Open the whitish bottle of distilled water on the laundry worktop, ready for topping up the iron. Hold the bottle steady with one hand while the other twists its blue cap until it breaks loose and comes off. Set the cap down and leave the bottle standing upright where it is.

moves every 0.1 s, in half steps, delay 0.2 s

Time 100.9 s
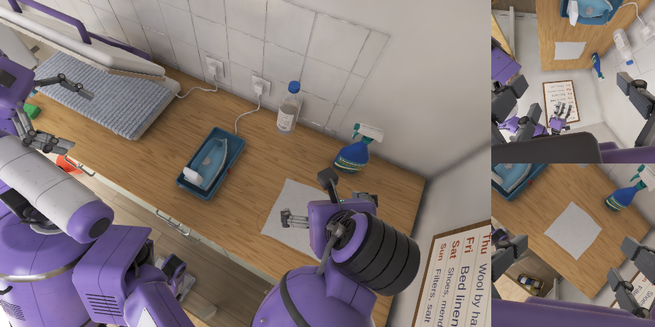C564 R535634287505590543600493504128e485628211 L404624335568573495510498599128e318632388

hold
R500494500 L499496498
R499482498e492478496 L499484498e512488504
R499468498e487458494 L499468498e517474505
R499454496502500499500e490448495 L499454498e513464502
R499446498e494450502 L497446499502500499500e514456497
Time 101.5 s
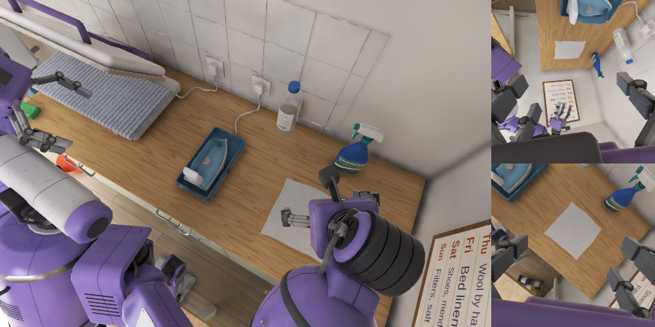C564 R535631287505590543600493504128e485626211 L404621335568573495510498599128e319631388

R499446498e497452503 L499448498e511458496
R500458500e498458501 L500456500e505462496
R500462500e499460496 L500462500e501464496
R500462500e499458496 L500462500e497464497
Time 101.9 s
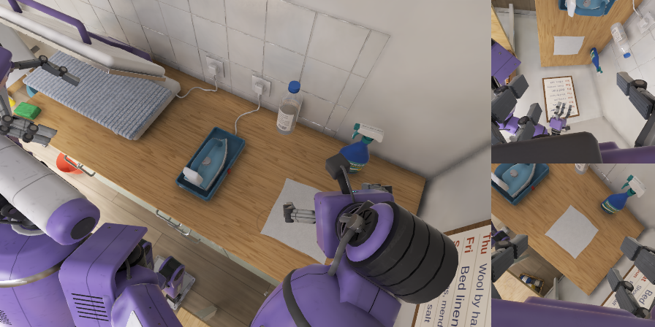C564 R534620286505590544600493504128e483615211 L403610335568573495510497599128e322622388

R500460500e499456496 L500460500e496462495
R501460502e499456498 L501460502e496462495
R501468504e499458496 L501468504e494468496
R501482504e499464492 L503482503498500501500e493480498
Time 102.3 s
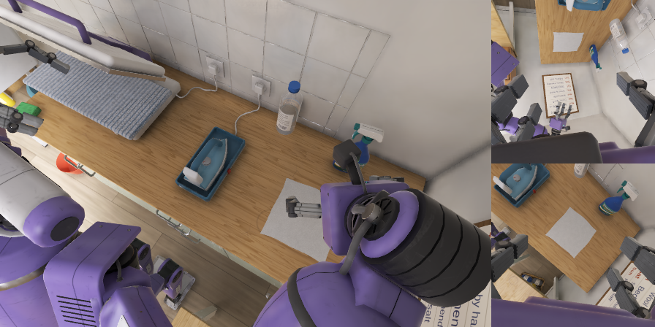C564 R534611286505590544600493504128e483605210 L403601335568573495511497599128e322614387

R501498504498500501500e499482496 L503496503e496494501
hold
hold
hold
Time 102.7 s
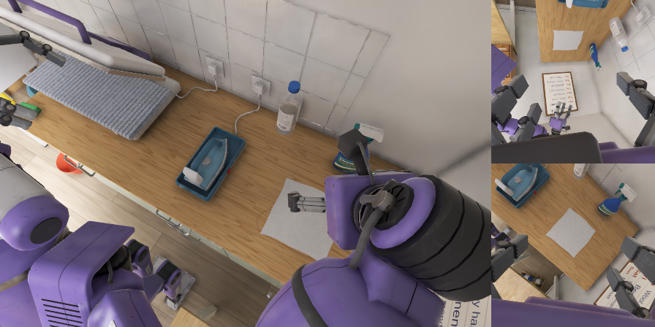C564 R535608287504590543600493504128e483598209 L404598335568573494510498599128e321609387

hold
R493504522504502499500
R485512548506504500500
R479522571509508501500
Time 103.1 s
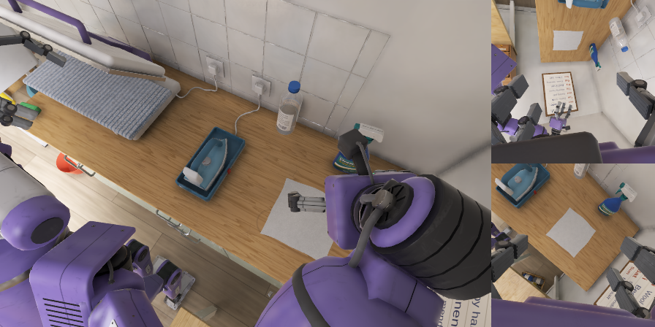C564 R535608287505590544600493504128e483598210 L404598335568573494510498599128e321609387

R476528587513508500500 L501500502
R475532594515508499500 L507504502506506500500
R477536594515510499500 L516510503511512500500
R478540593515510499500 L527518503515518501500
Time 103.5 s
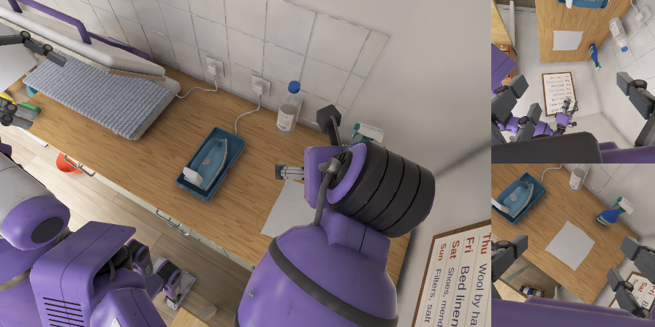C564 R530613304508587549600493498128e484599211 L404598336568573495511497599128e321609387

R480544592515508499500 L532522505522524501500
R484546591515508499500 L534524505524526502500
R486550590515510501500 L534522505522526503500
R489552587515510501500 L534522505523526504500
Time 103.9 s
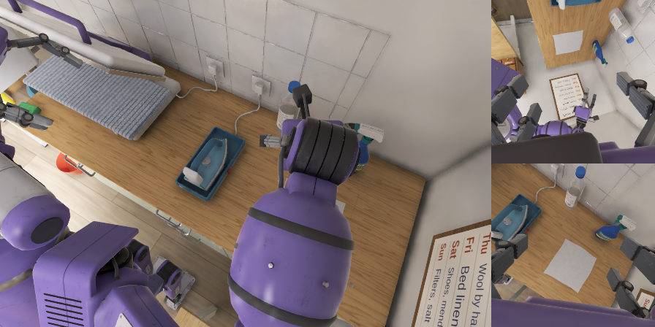C564 R526623324512582556599492490128e488600215 L410602336567574494526484595128e327611389

R491556586515508499500 L534522505523526504500
R493556579515508499500e541540536 L534520505520526503500
R495554574515508499500e550562539 L529520504518524502500
R498548560513506500500e566606546 L525518504516520503500
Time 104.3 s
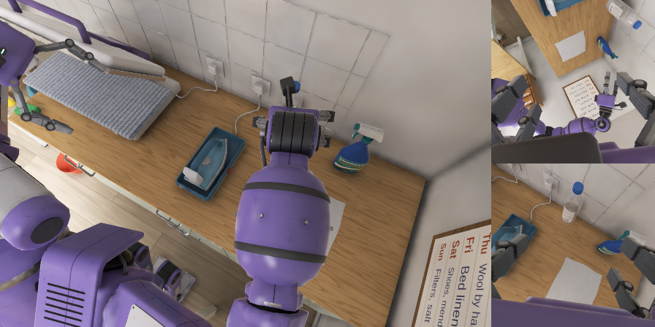C564 R523635343516576563598494482128e495604222 L417607337563577494545469584128e336613390

R501540549510506498500e563620550 L520514503511516502500
R504536545508506499500e542592546 L520512501510514503500
R499534545508506499500e526562542 L518512502511514502500
R499550551510506498500 L522514503513518502500
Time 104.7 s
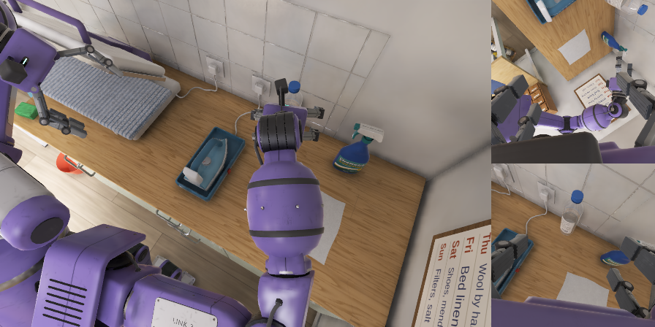C564 R523645355520571568597495477128e508625232 L423611338560579493558462572128e343616391

R502564563513508500500 L529518502518524502500
R508576569513510500500 L536522504518528504500
R511578571515510499500 L536524506519530506500e525506499
R511578566515508499500 L534522505518528504500e514496497
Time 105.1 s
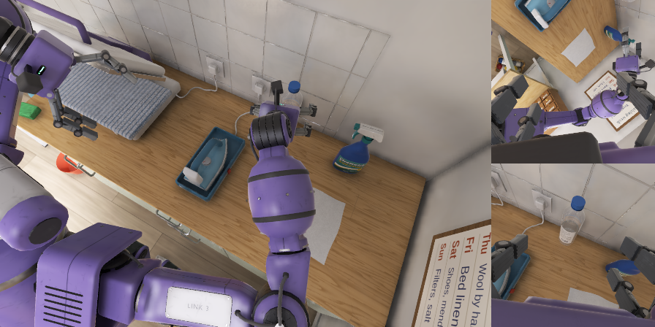C564 R524657368524566572596496471128e513639242 L428614338558581493569455557128e349618391

R511578560513510500500 L531520504518528504500e519494495
R511566549512508498500 L526516501516524503500
R509558537510506498500 L522516501511518502500
R508534521 L513508502506510500500
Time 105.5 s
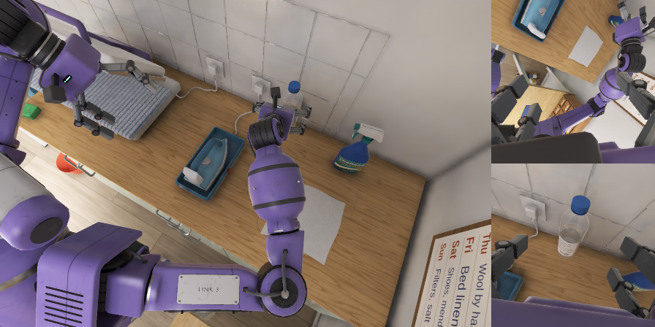C564 R526673382529559576594499465128e514655252 L435619339553585493581452533128e354618391

hold
L497498499500500500500
hold
hold
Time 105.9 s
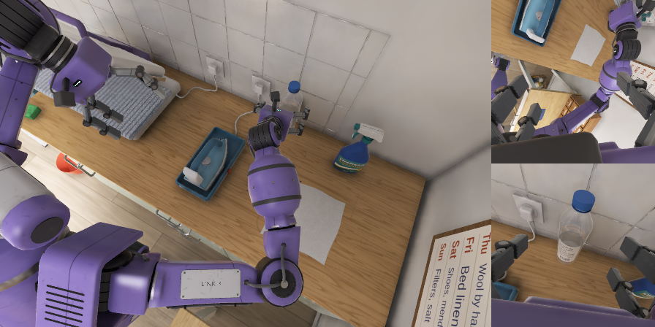C564 R527679386531556577593500463128e514662256 L438621340552585493583451526128e357619391

hold
hold
R502500499 L500500500
hold
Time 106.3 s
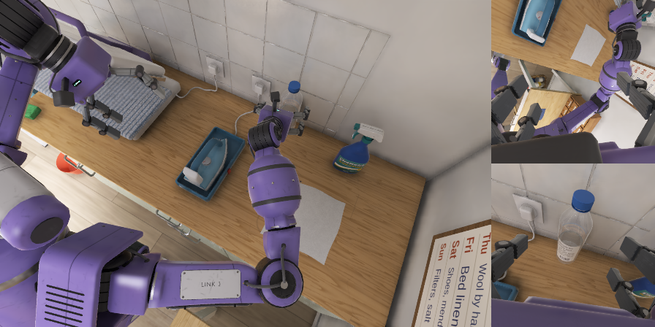C564 R527679386531556577593500463128e514662256 L438621340552585493584452526128e357619391

hold
R505524509506502498482
R509548518513502495500
R513572531519500493500
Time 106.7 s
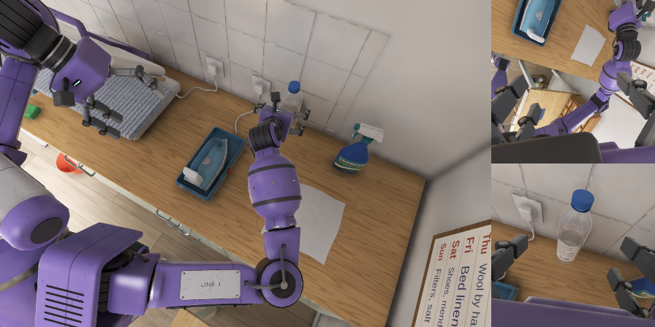C564 R528679386531555577593499463128e514662256 L438621340552585493584452526128e357619391

R519582542523500492500
R524586553523500492500
R526576561523500492490
R524560561519502493500
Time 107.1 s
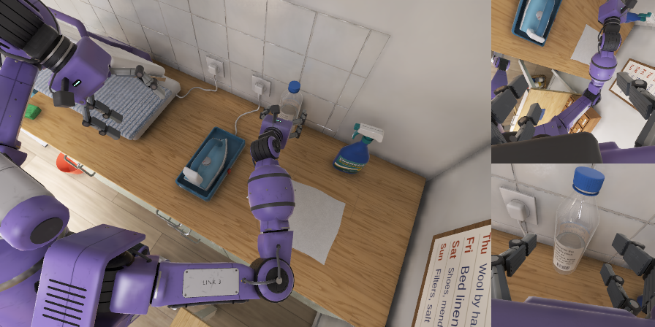C564 R531696394534542584593500463110e511676257 L438621340552585493584452526128e357619391

R520544556511502496500e474546550
R517526547506500498500e485518546
R513516536e490506536
R507506519e495502521
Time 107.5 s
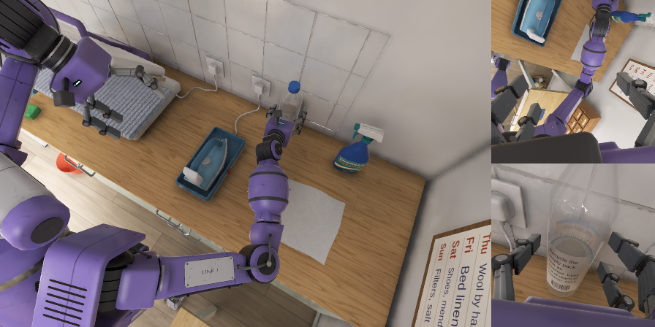C564 R537707406535532588593500463100e504691267 L438621340552585493584452526128e357619391

Re498502507
hold
R500498500500502500460
R500500500500500500460
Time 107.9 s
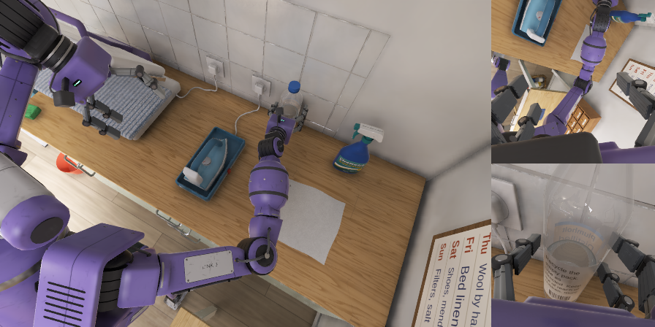C564 R538709410535531588593500463100e503692272 L438621340552585493584452526128e357619391

R500500500500500500460
hold
R498500501500500500460
R500500500500500500460
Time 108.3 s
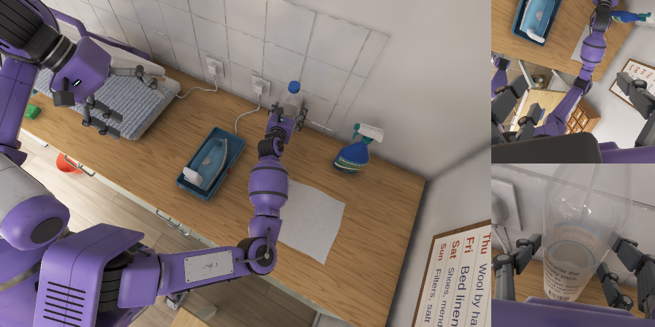C564 R538709410536531588593500462093e503692272 L438621340552585493584452526128e357619391

R500502500500500500490
R500502500500500500490
R500502500500500500490
hold
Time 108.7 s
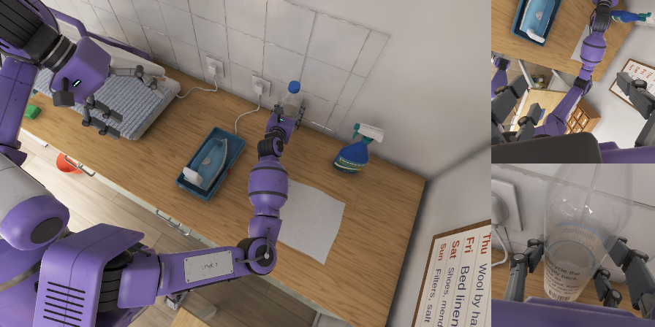C564 R538709410536531588593500462077e503692272 L438621340552585493584452526128e357619391

hold
hold
hold
hold
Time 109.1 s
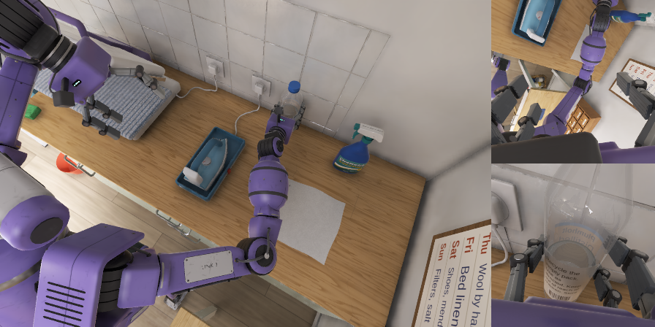C564 R538709410536531588593500462077e503692272 L438621340552585493584452526128e357619391

R499486498 L510506503504508501500
R497472491500498500500 L521512505509516501500
R487458469502494499500e522472460 L532516507511522502500
R475460443502494499500e523470434 L537518508516526503500
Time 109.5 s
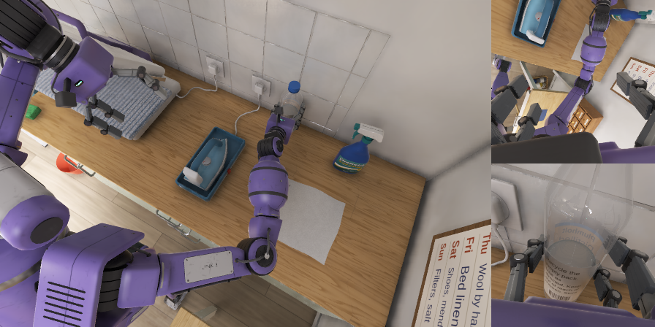C564 R537708409536532588593500462077e503692272 L439622340551586493585451522128e358619391

R466474425502492499500 L539520507518530504500
R462484420502490499500 L539520507517532505500
R460494419499490498500e504490411 L541522508515530505500
R460492419499490496500e497492416 L541524508515530505500e524496491
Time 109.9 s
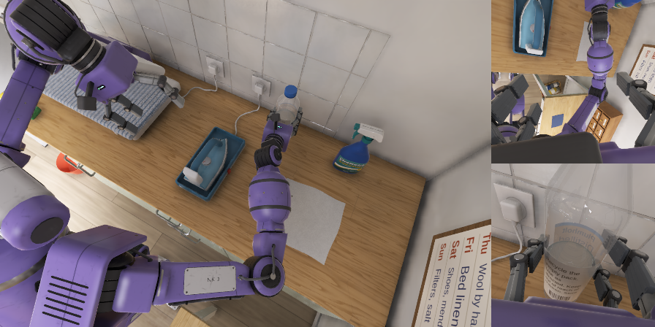C564 R532702396531531590594500467077e507687259 L447626342547588492588453497128e365621390

R460488419499488496500e496480414 L540522505515532505500e517484489
R458482420499488496500e493478415 L538518505514532503460e524488489
R458480420497488497500e493468417 L540520505514530503460
R461474423497488497500e496448418 L540524505515530505460
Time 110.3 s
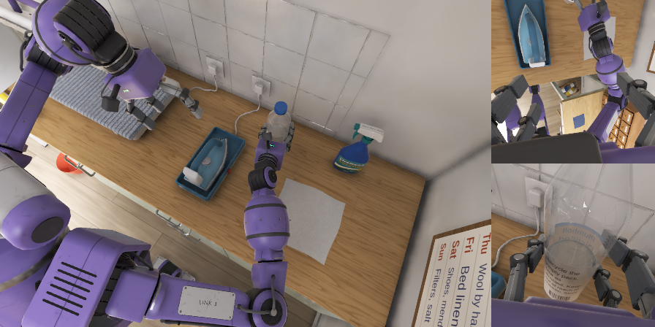C564 R523701378525532591597498474077e506684240 L457631344541591491586458471128e371621387

R460468425499488496500e495430423 L539524503513532506500
R458460426498488494500 L539520503511532507460
R457454428496488495500 L539522501511532507464
R457450435497488497500 L539522501511532507500
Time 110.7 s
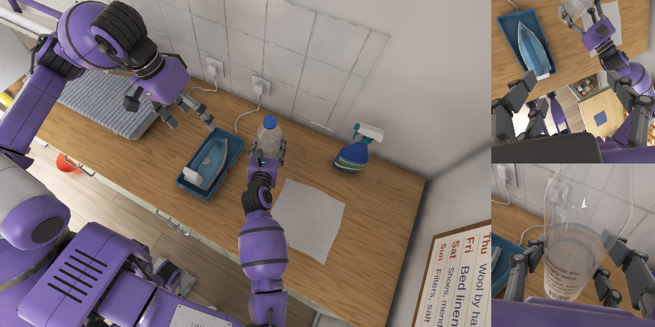C564 R514696361518534592598495483077e505674222 L466636345534593490577466447096e379622384

R456448437497488497500 L539524501511532507500
R455452442496490495500 L540524498510532505500e534490477
R459486451496490495500 L539524496508532505500e532482476
R467526461499490496500 L537522497506534506500e535488472
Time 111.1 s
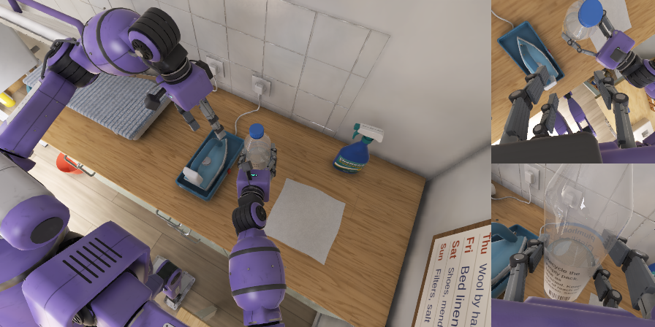C564 R504686346511538592599492491077e501655207 L475641345526596490563475426070e388622379

R481560477499492498500 L538526499507534508500
R493570492497494499500 L539526496507532508500
R497558499497494499500e505510507 L537526495506532506500
R497538499e505500507 L530524494504532505500
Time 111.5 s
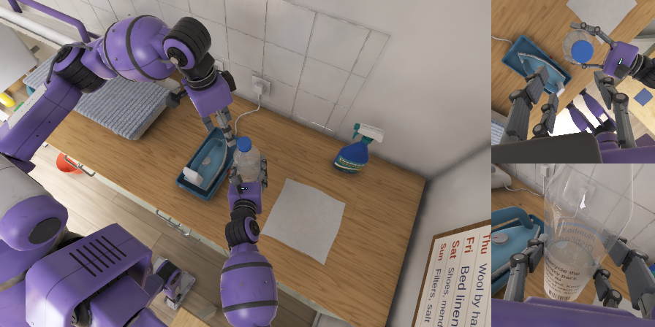C564 R498693340506539592599490498077e497654200 L483646344518598489543482411070e396620373

R497518497e501502504 L519522495504524505500
R499502498498500501500e500500500 L511514496503516503500
Re501496502 L506512498
L502500499
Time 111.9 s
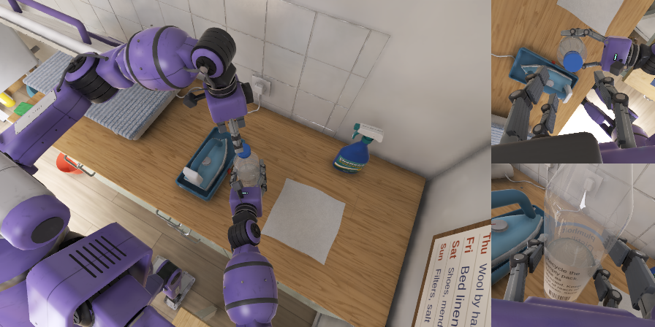C564 R498701339504540591599489500077e497658201 L489652343511599489524487404070e404621365

hold
hold
hold
hold
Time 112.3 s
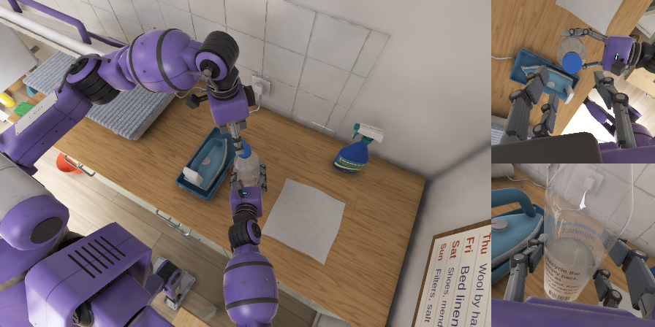C564 R498701339504541591599490500077e497657201 L489652343510599489523487403070e405621364

hold
R496496499
hold
L500500500500502500500
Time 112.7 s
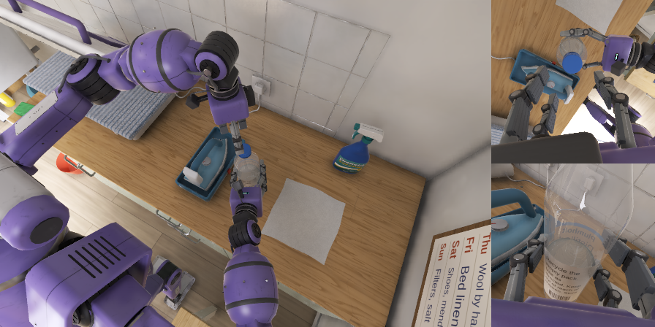C564 R498701339504541591599490500077e497657201 L489652343510599489523487403070e405621365

hold
hold
L501516496
L502532493502500499488
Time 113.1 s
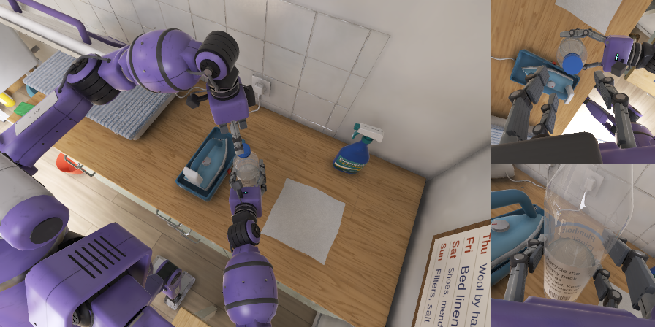C564 R498701339504541591599490500077e497658201 L489652343510599489522487403070e405621364

L504542492502502499500
R500498500 L504542494
L502540495
L501532496500500500460
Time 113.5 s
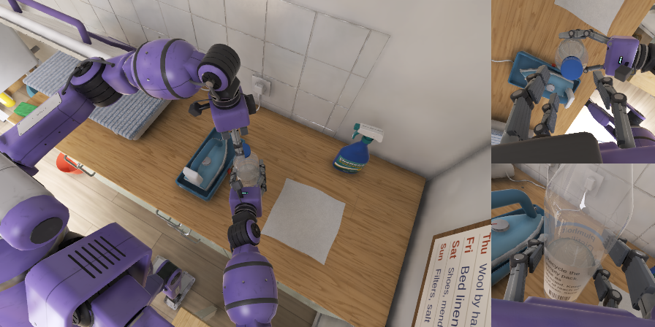C564 R498701339504541591599490500077e497658201 L490659342511599490521488403061e405625366

L501516496500500500460
L501504497500500500460
L499500498500500500462
hold
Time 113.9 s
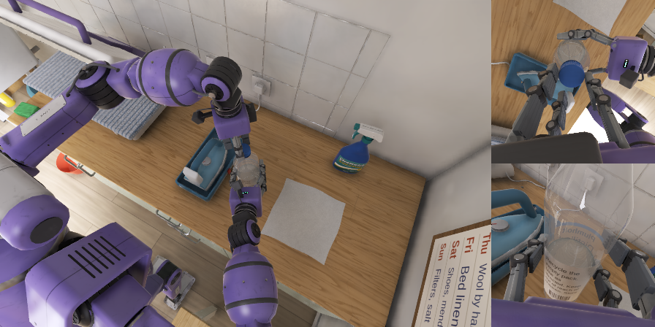C564 R498701339504541591599490500077e497658201 L491665341511599490521488403038e406628367

hold
L500500500
L499500498498488501500
L501498496497470503500
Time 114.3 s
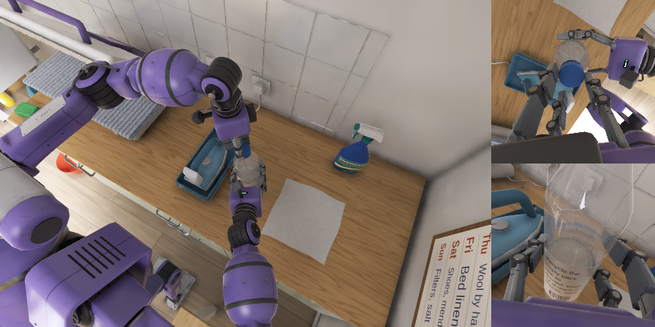C564 R498701339504541591599490500077e497658200 L491665341511599490521488403037e406628367

R502498499499502498500 L502498495493444505500
R501498497 L505498492490424508500
L507498491488406509500
L509496490489394510500
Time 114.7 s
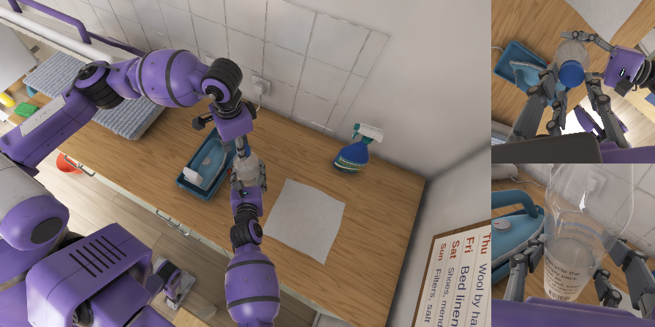C564 R497701339502541591599490502077e498655201 L491665340510599490547486413037e406628366

L511496494487390511500
L511496496487390511500
L511498500489392510500
R500498500 L511498500489392510500
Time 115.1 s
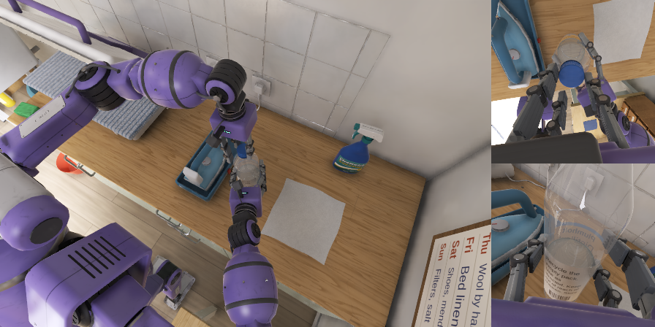C564 R498701339504541591600490500077e497657201 L493664339510599490596488474037e407626364

R500498500501500497500 L511498502489390510500
L510498505489392510500
L509500507487392511500
L508500510487390511500
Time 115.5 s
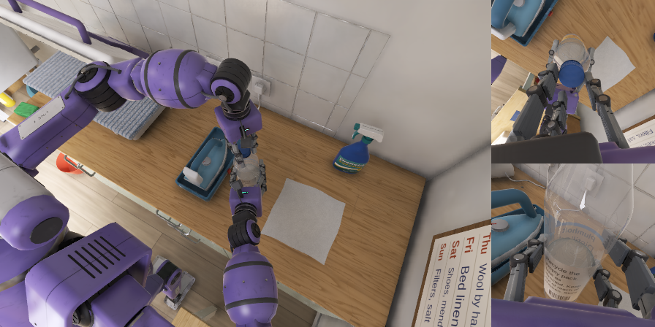C564 R498701339504540591599490500077e497658201 L496664339510599490584497554037e409624361

L504498511489392510500
L502500512489392510500
L500500511489392510500
L498500511489392510500
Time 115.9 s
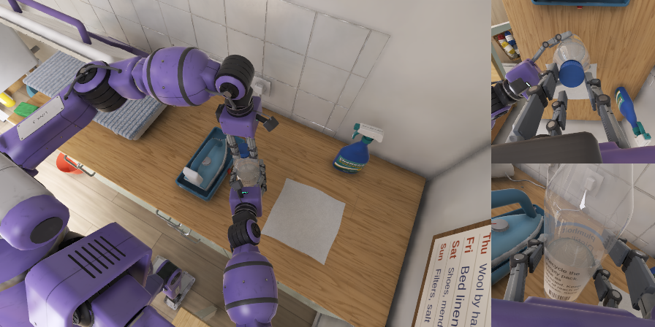C564 R498701339504541591599489500077e497658201 L497664341510599490517508598037e410623360

L493500511489390510500
L491500510487390511500
L490500508487392511500
L489500506490392512500
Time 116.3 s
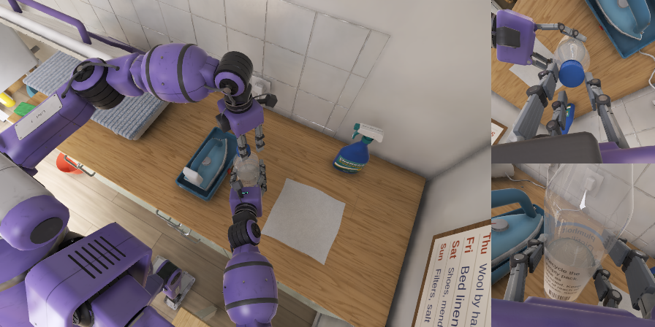C564 R498701339504541591599489500077e497658201 L496664344511599490439515578037e408621361

L488500502490392512500
R499498498 L487500500489390510500
L487500498487390511500
L487500498487394511500
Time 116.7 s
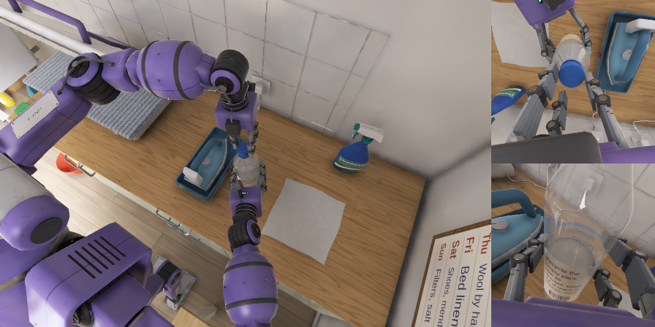C564 R498701339504540591599489500077e497658201 L494664345510599490401511506037e406620363

L490496495491408510500
L492492495493426509500
L495484498496458506500
L498480501
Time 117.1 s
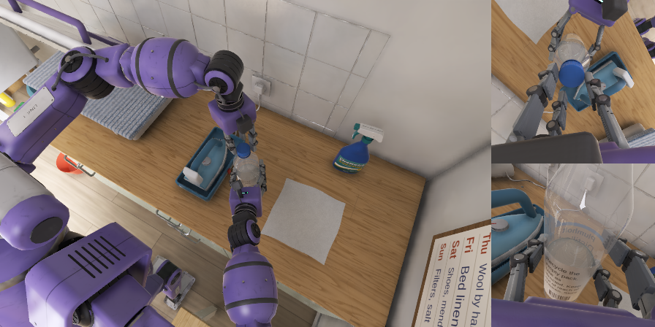C564 R498701339504540591599489500077e497658201 L492664345511599490422502437037e403617365

L498486501
hold
hold
hold
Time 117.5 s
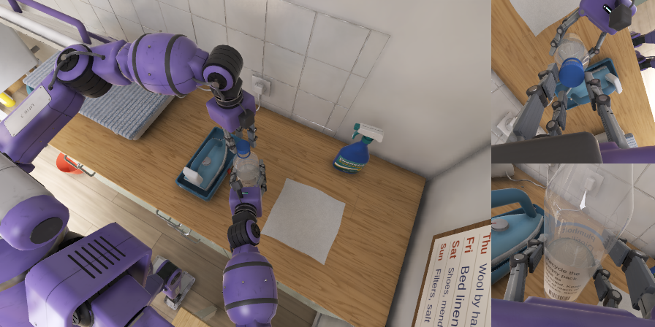C564 R498701339505540591599489500077e497658201 L491661345510599490430500428037e403615364

L494478500
L485458499
L460462485502506499500
R497492499 L435486468503516501500
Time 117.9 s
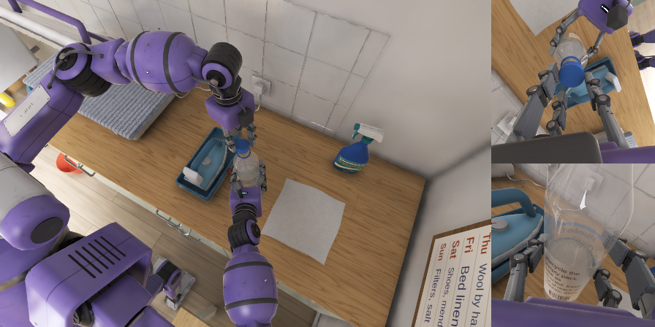C564 R498701339504540591599489500077e497658200 L490658345510599490430500428037e403614364

R501470502501502502500 L427518458504522501500
R506446506501504502500 L432544454505524502500
R526432520503506501500e512462515 L442560453503528503500
R548430538507510502500e520468531 L451570452503530503500
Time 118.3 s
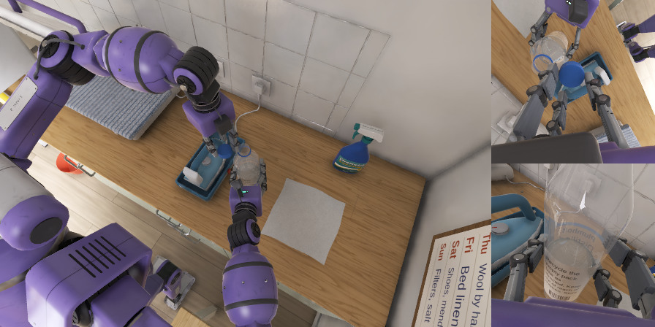C564 R498697340505540591600490499077e497657200 L477657338510599492422503437037e394611370

R565450562508512504500 L460578455506530504500
R568478575506512504500 L468580458506530504500
R561496576505512502500e535520572 L478574463503528503500e508520504
R553504570505512502500e528532566 L487570469503526503500e519536499
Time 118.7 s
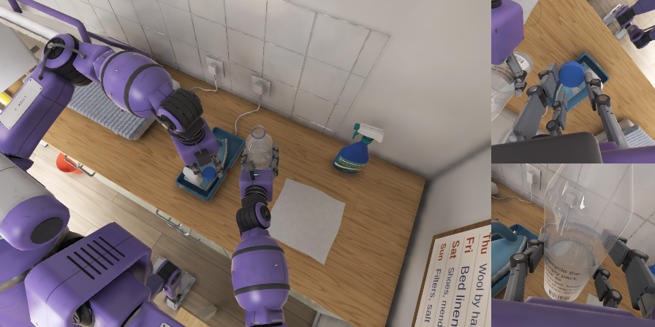C564 R509685350510537592599493492077e502649207 L467673328506600495410503456037e391616375

R549506570505512502500 L492568471503526503500
R546512575505514502500 L496576472503524503500
R543514582506514504500 L504578475504524501500
R539520590504512505500 L508586476504524501500
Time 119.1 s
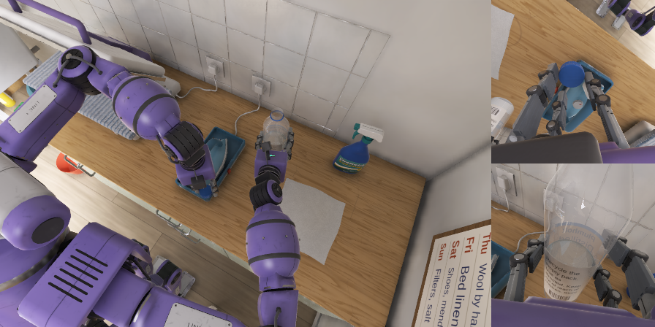C564 R521687366518534592598495483077e508656223 L464689321503600497403502475037e395624375

R537520597506512504500 L511590479503524501500
R534524600505514502500e490578608 L513592483503522501500
R529532598503514501500 L514592486503518501500
R523540594501512502500 L514590491
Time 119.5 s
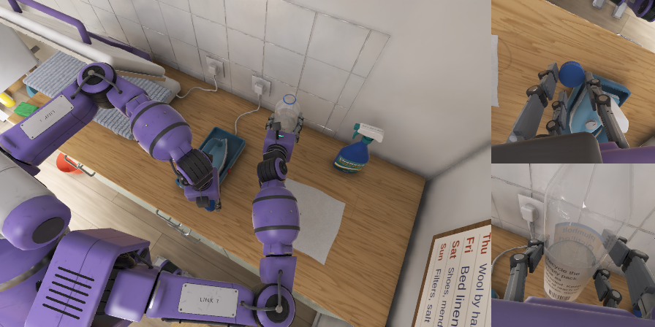C564 R531691386526531591596499473077e510675242 L466708316500600499400500493037e402634372

R516552584499510503500 L511584494
R507548561500508500500 L508564497
R500544536 L503544497
R497536514500504500500 L501532497
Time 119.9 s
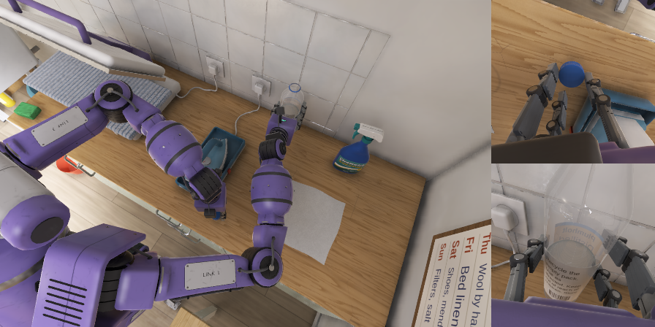C564 R537701405534531589594501465077e506688265 L469727314500600500400500499037e407646368

R495526504 L499524498
R496514501e497506503 L499512498
Re503498501
R498500501
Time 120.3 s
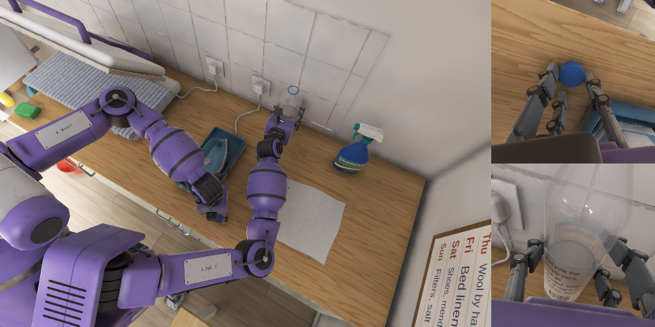C564 R537709408536531588593500462077e501695271 L470733314500600500400500499037e407650367

hold
R498502501500500500529 L500504500500500500529
hold
hold
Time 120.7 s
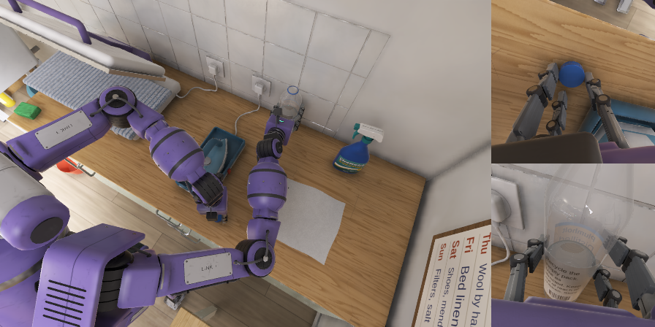C564 R537709408536531588593500462077e502695271 L470733314500600500400500499037e407651367

hold
hold
hold
R498498494 L499494498
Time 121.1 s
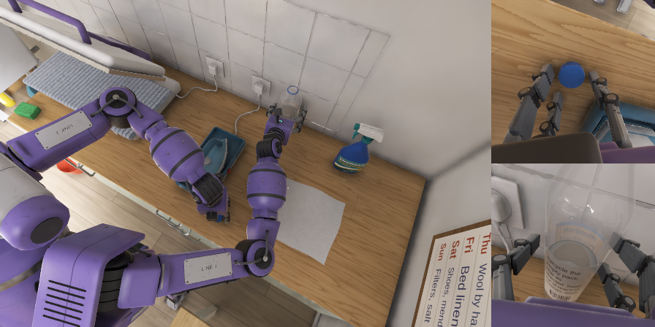C564 R537709409536531588593500462107e501695271 L470734314500600500400500499063e407651367

R492494479 L499470498502500499500
R486488461 L500446500502500495500
R476476441494500502500e520476444 L497426499509500484500
R472464429485500505500e532448437 L495418498518500474500
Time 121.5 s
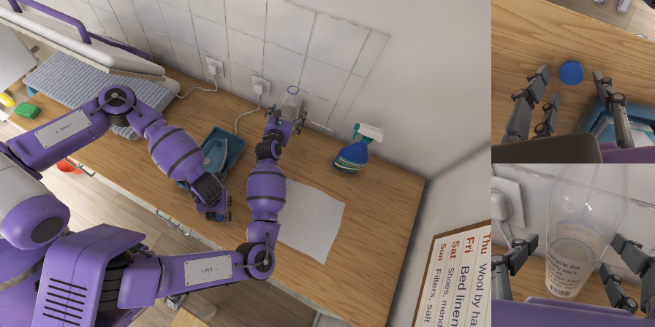C564 R536708405536531588593500462106e502695269 L470730314501600501400501499066e407649367

R472452429477500508500 L494412496521500471500
R472448434472498512522 L492414495521500469530
R476440441471498513500 L488416491521500469500
R479438448471498513500 L483422489519502472500
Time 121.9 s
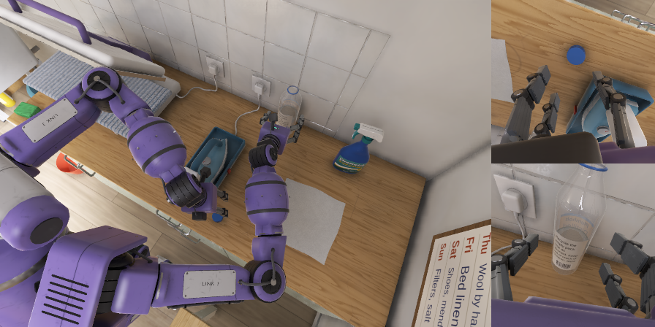C564 R530700391535543583592500462106e507686257 L469712313520597513402521500066e405635369

R483446459477498508500 L483436489515500477500e494442489
R487460471485500505500 L486454490511500483500
R495480485491500503500 L492478495
L497494499502500499500
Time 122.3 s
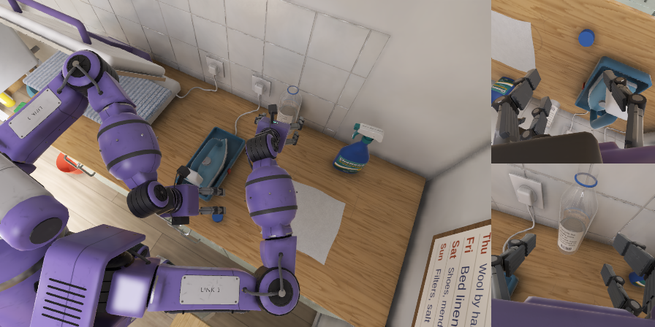C564 R525688380530559575593500462118e513668252 L465696311540588525408540505096e402622368

hold
L501500502500500500500
L500500500
hold
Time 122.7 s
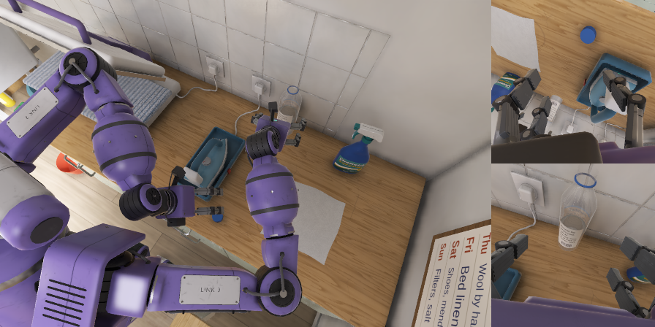C564 R525686379530562573593500462128e513665252 L464694310542587527409542505096e402619367

hold
hold
hold
hold
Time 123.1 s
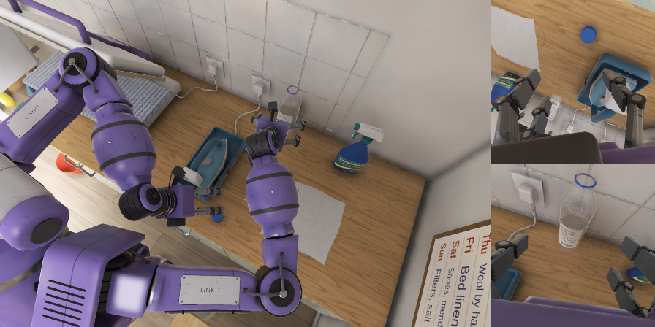C564 R525686379530562573593500462128e513665252 L464694310542587527409542505096e402619367

hold
hold
hold
hold
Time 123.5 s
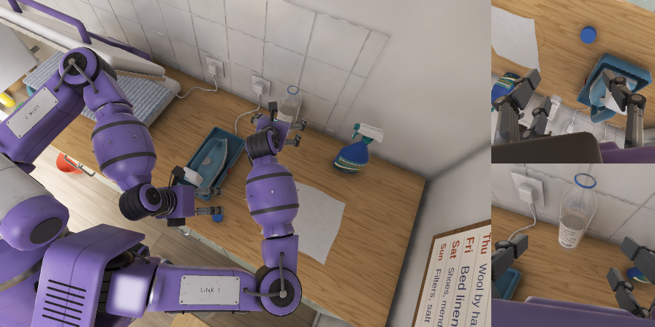C564 R525686379530562573593500462128e513665252 L464694310542587527409542505096e402619367

done
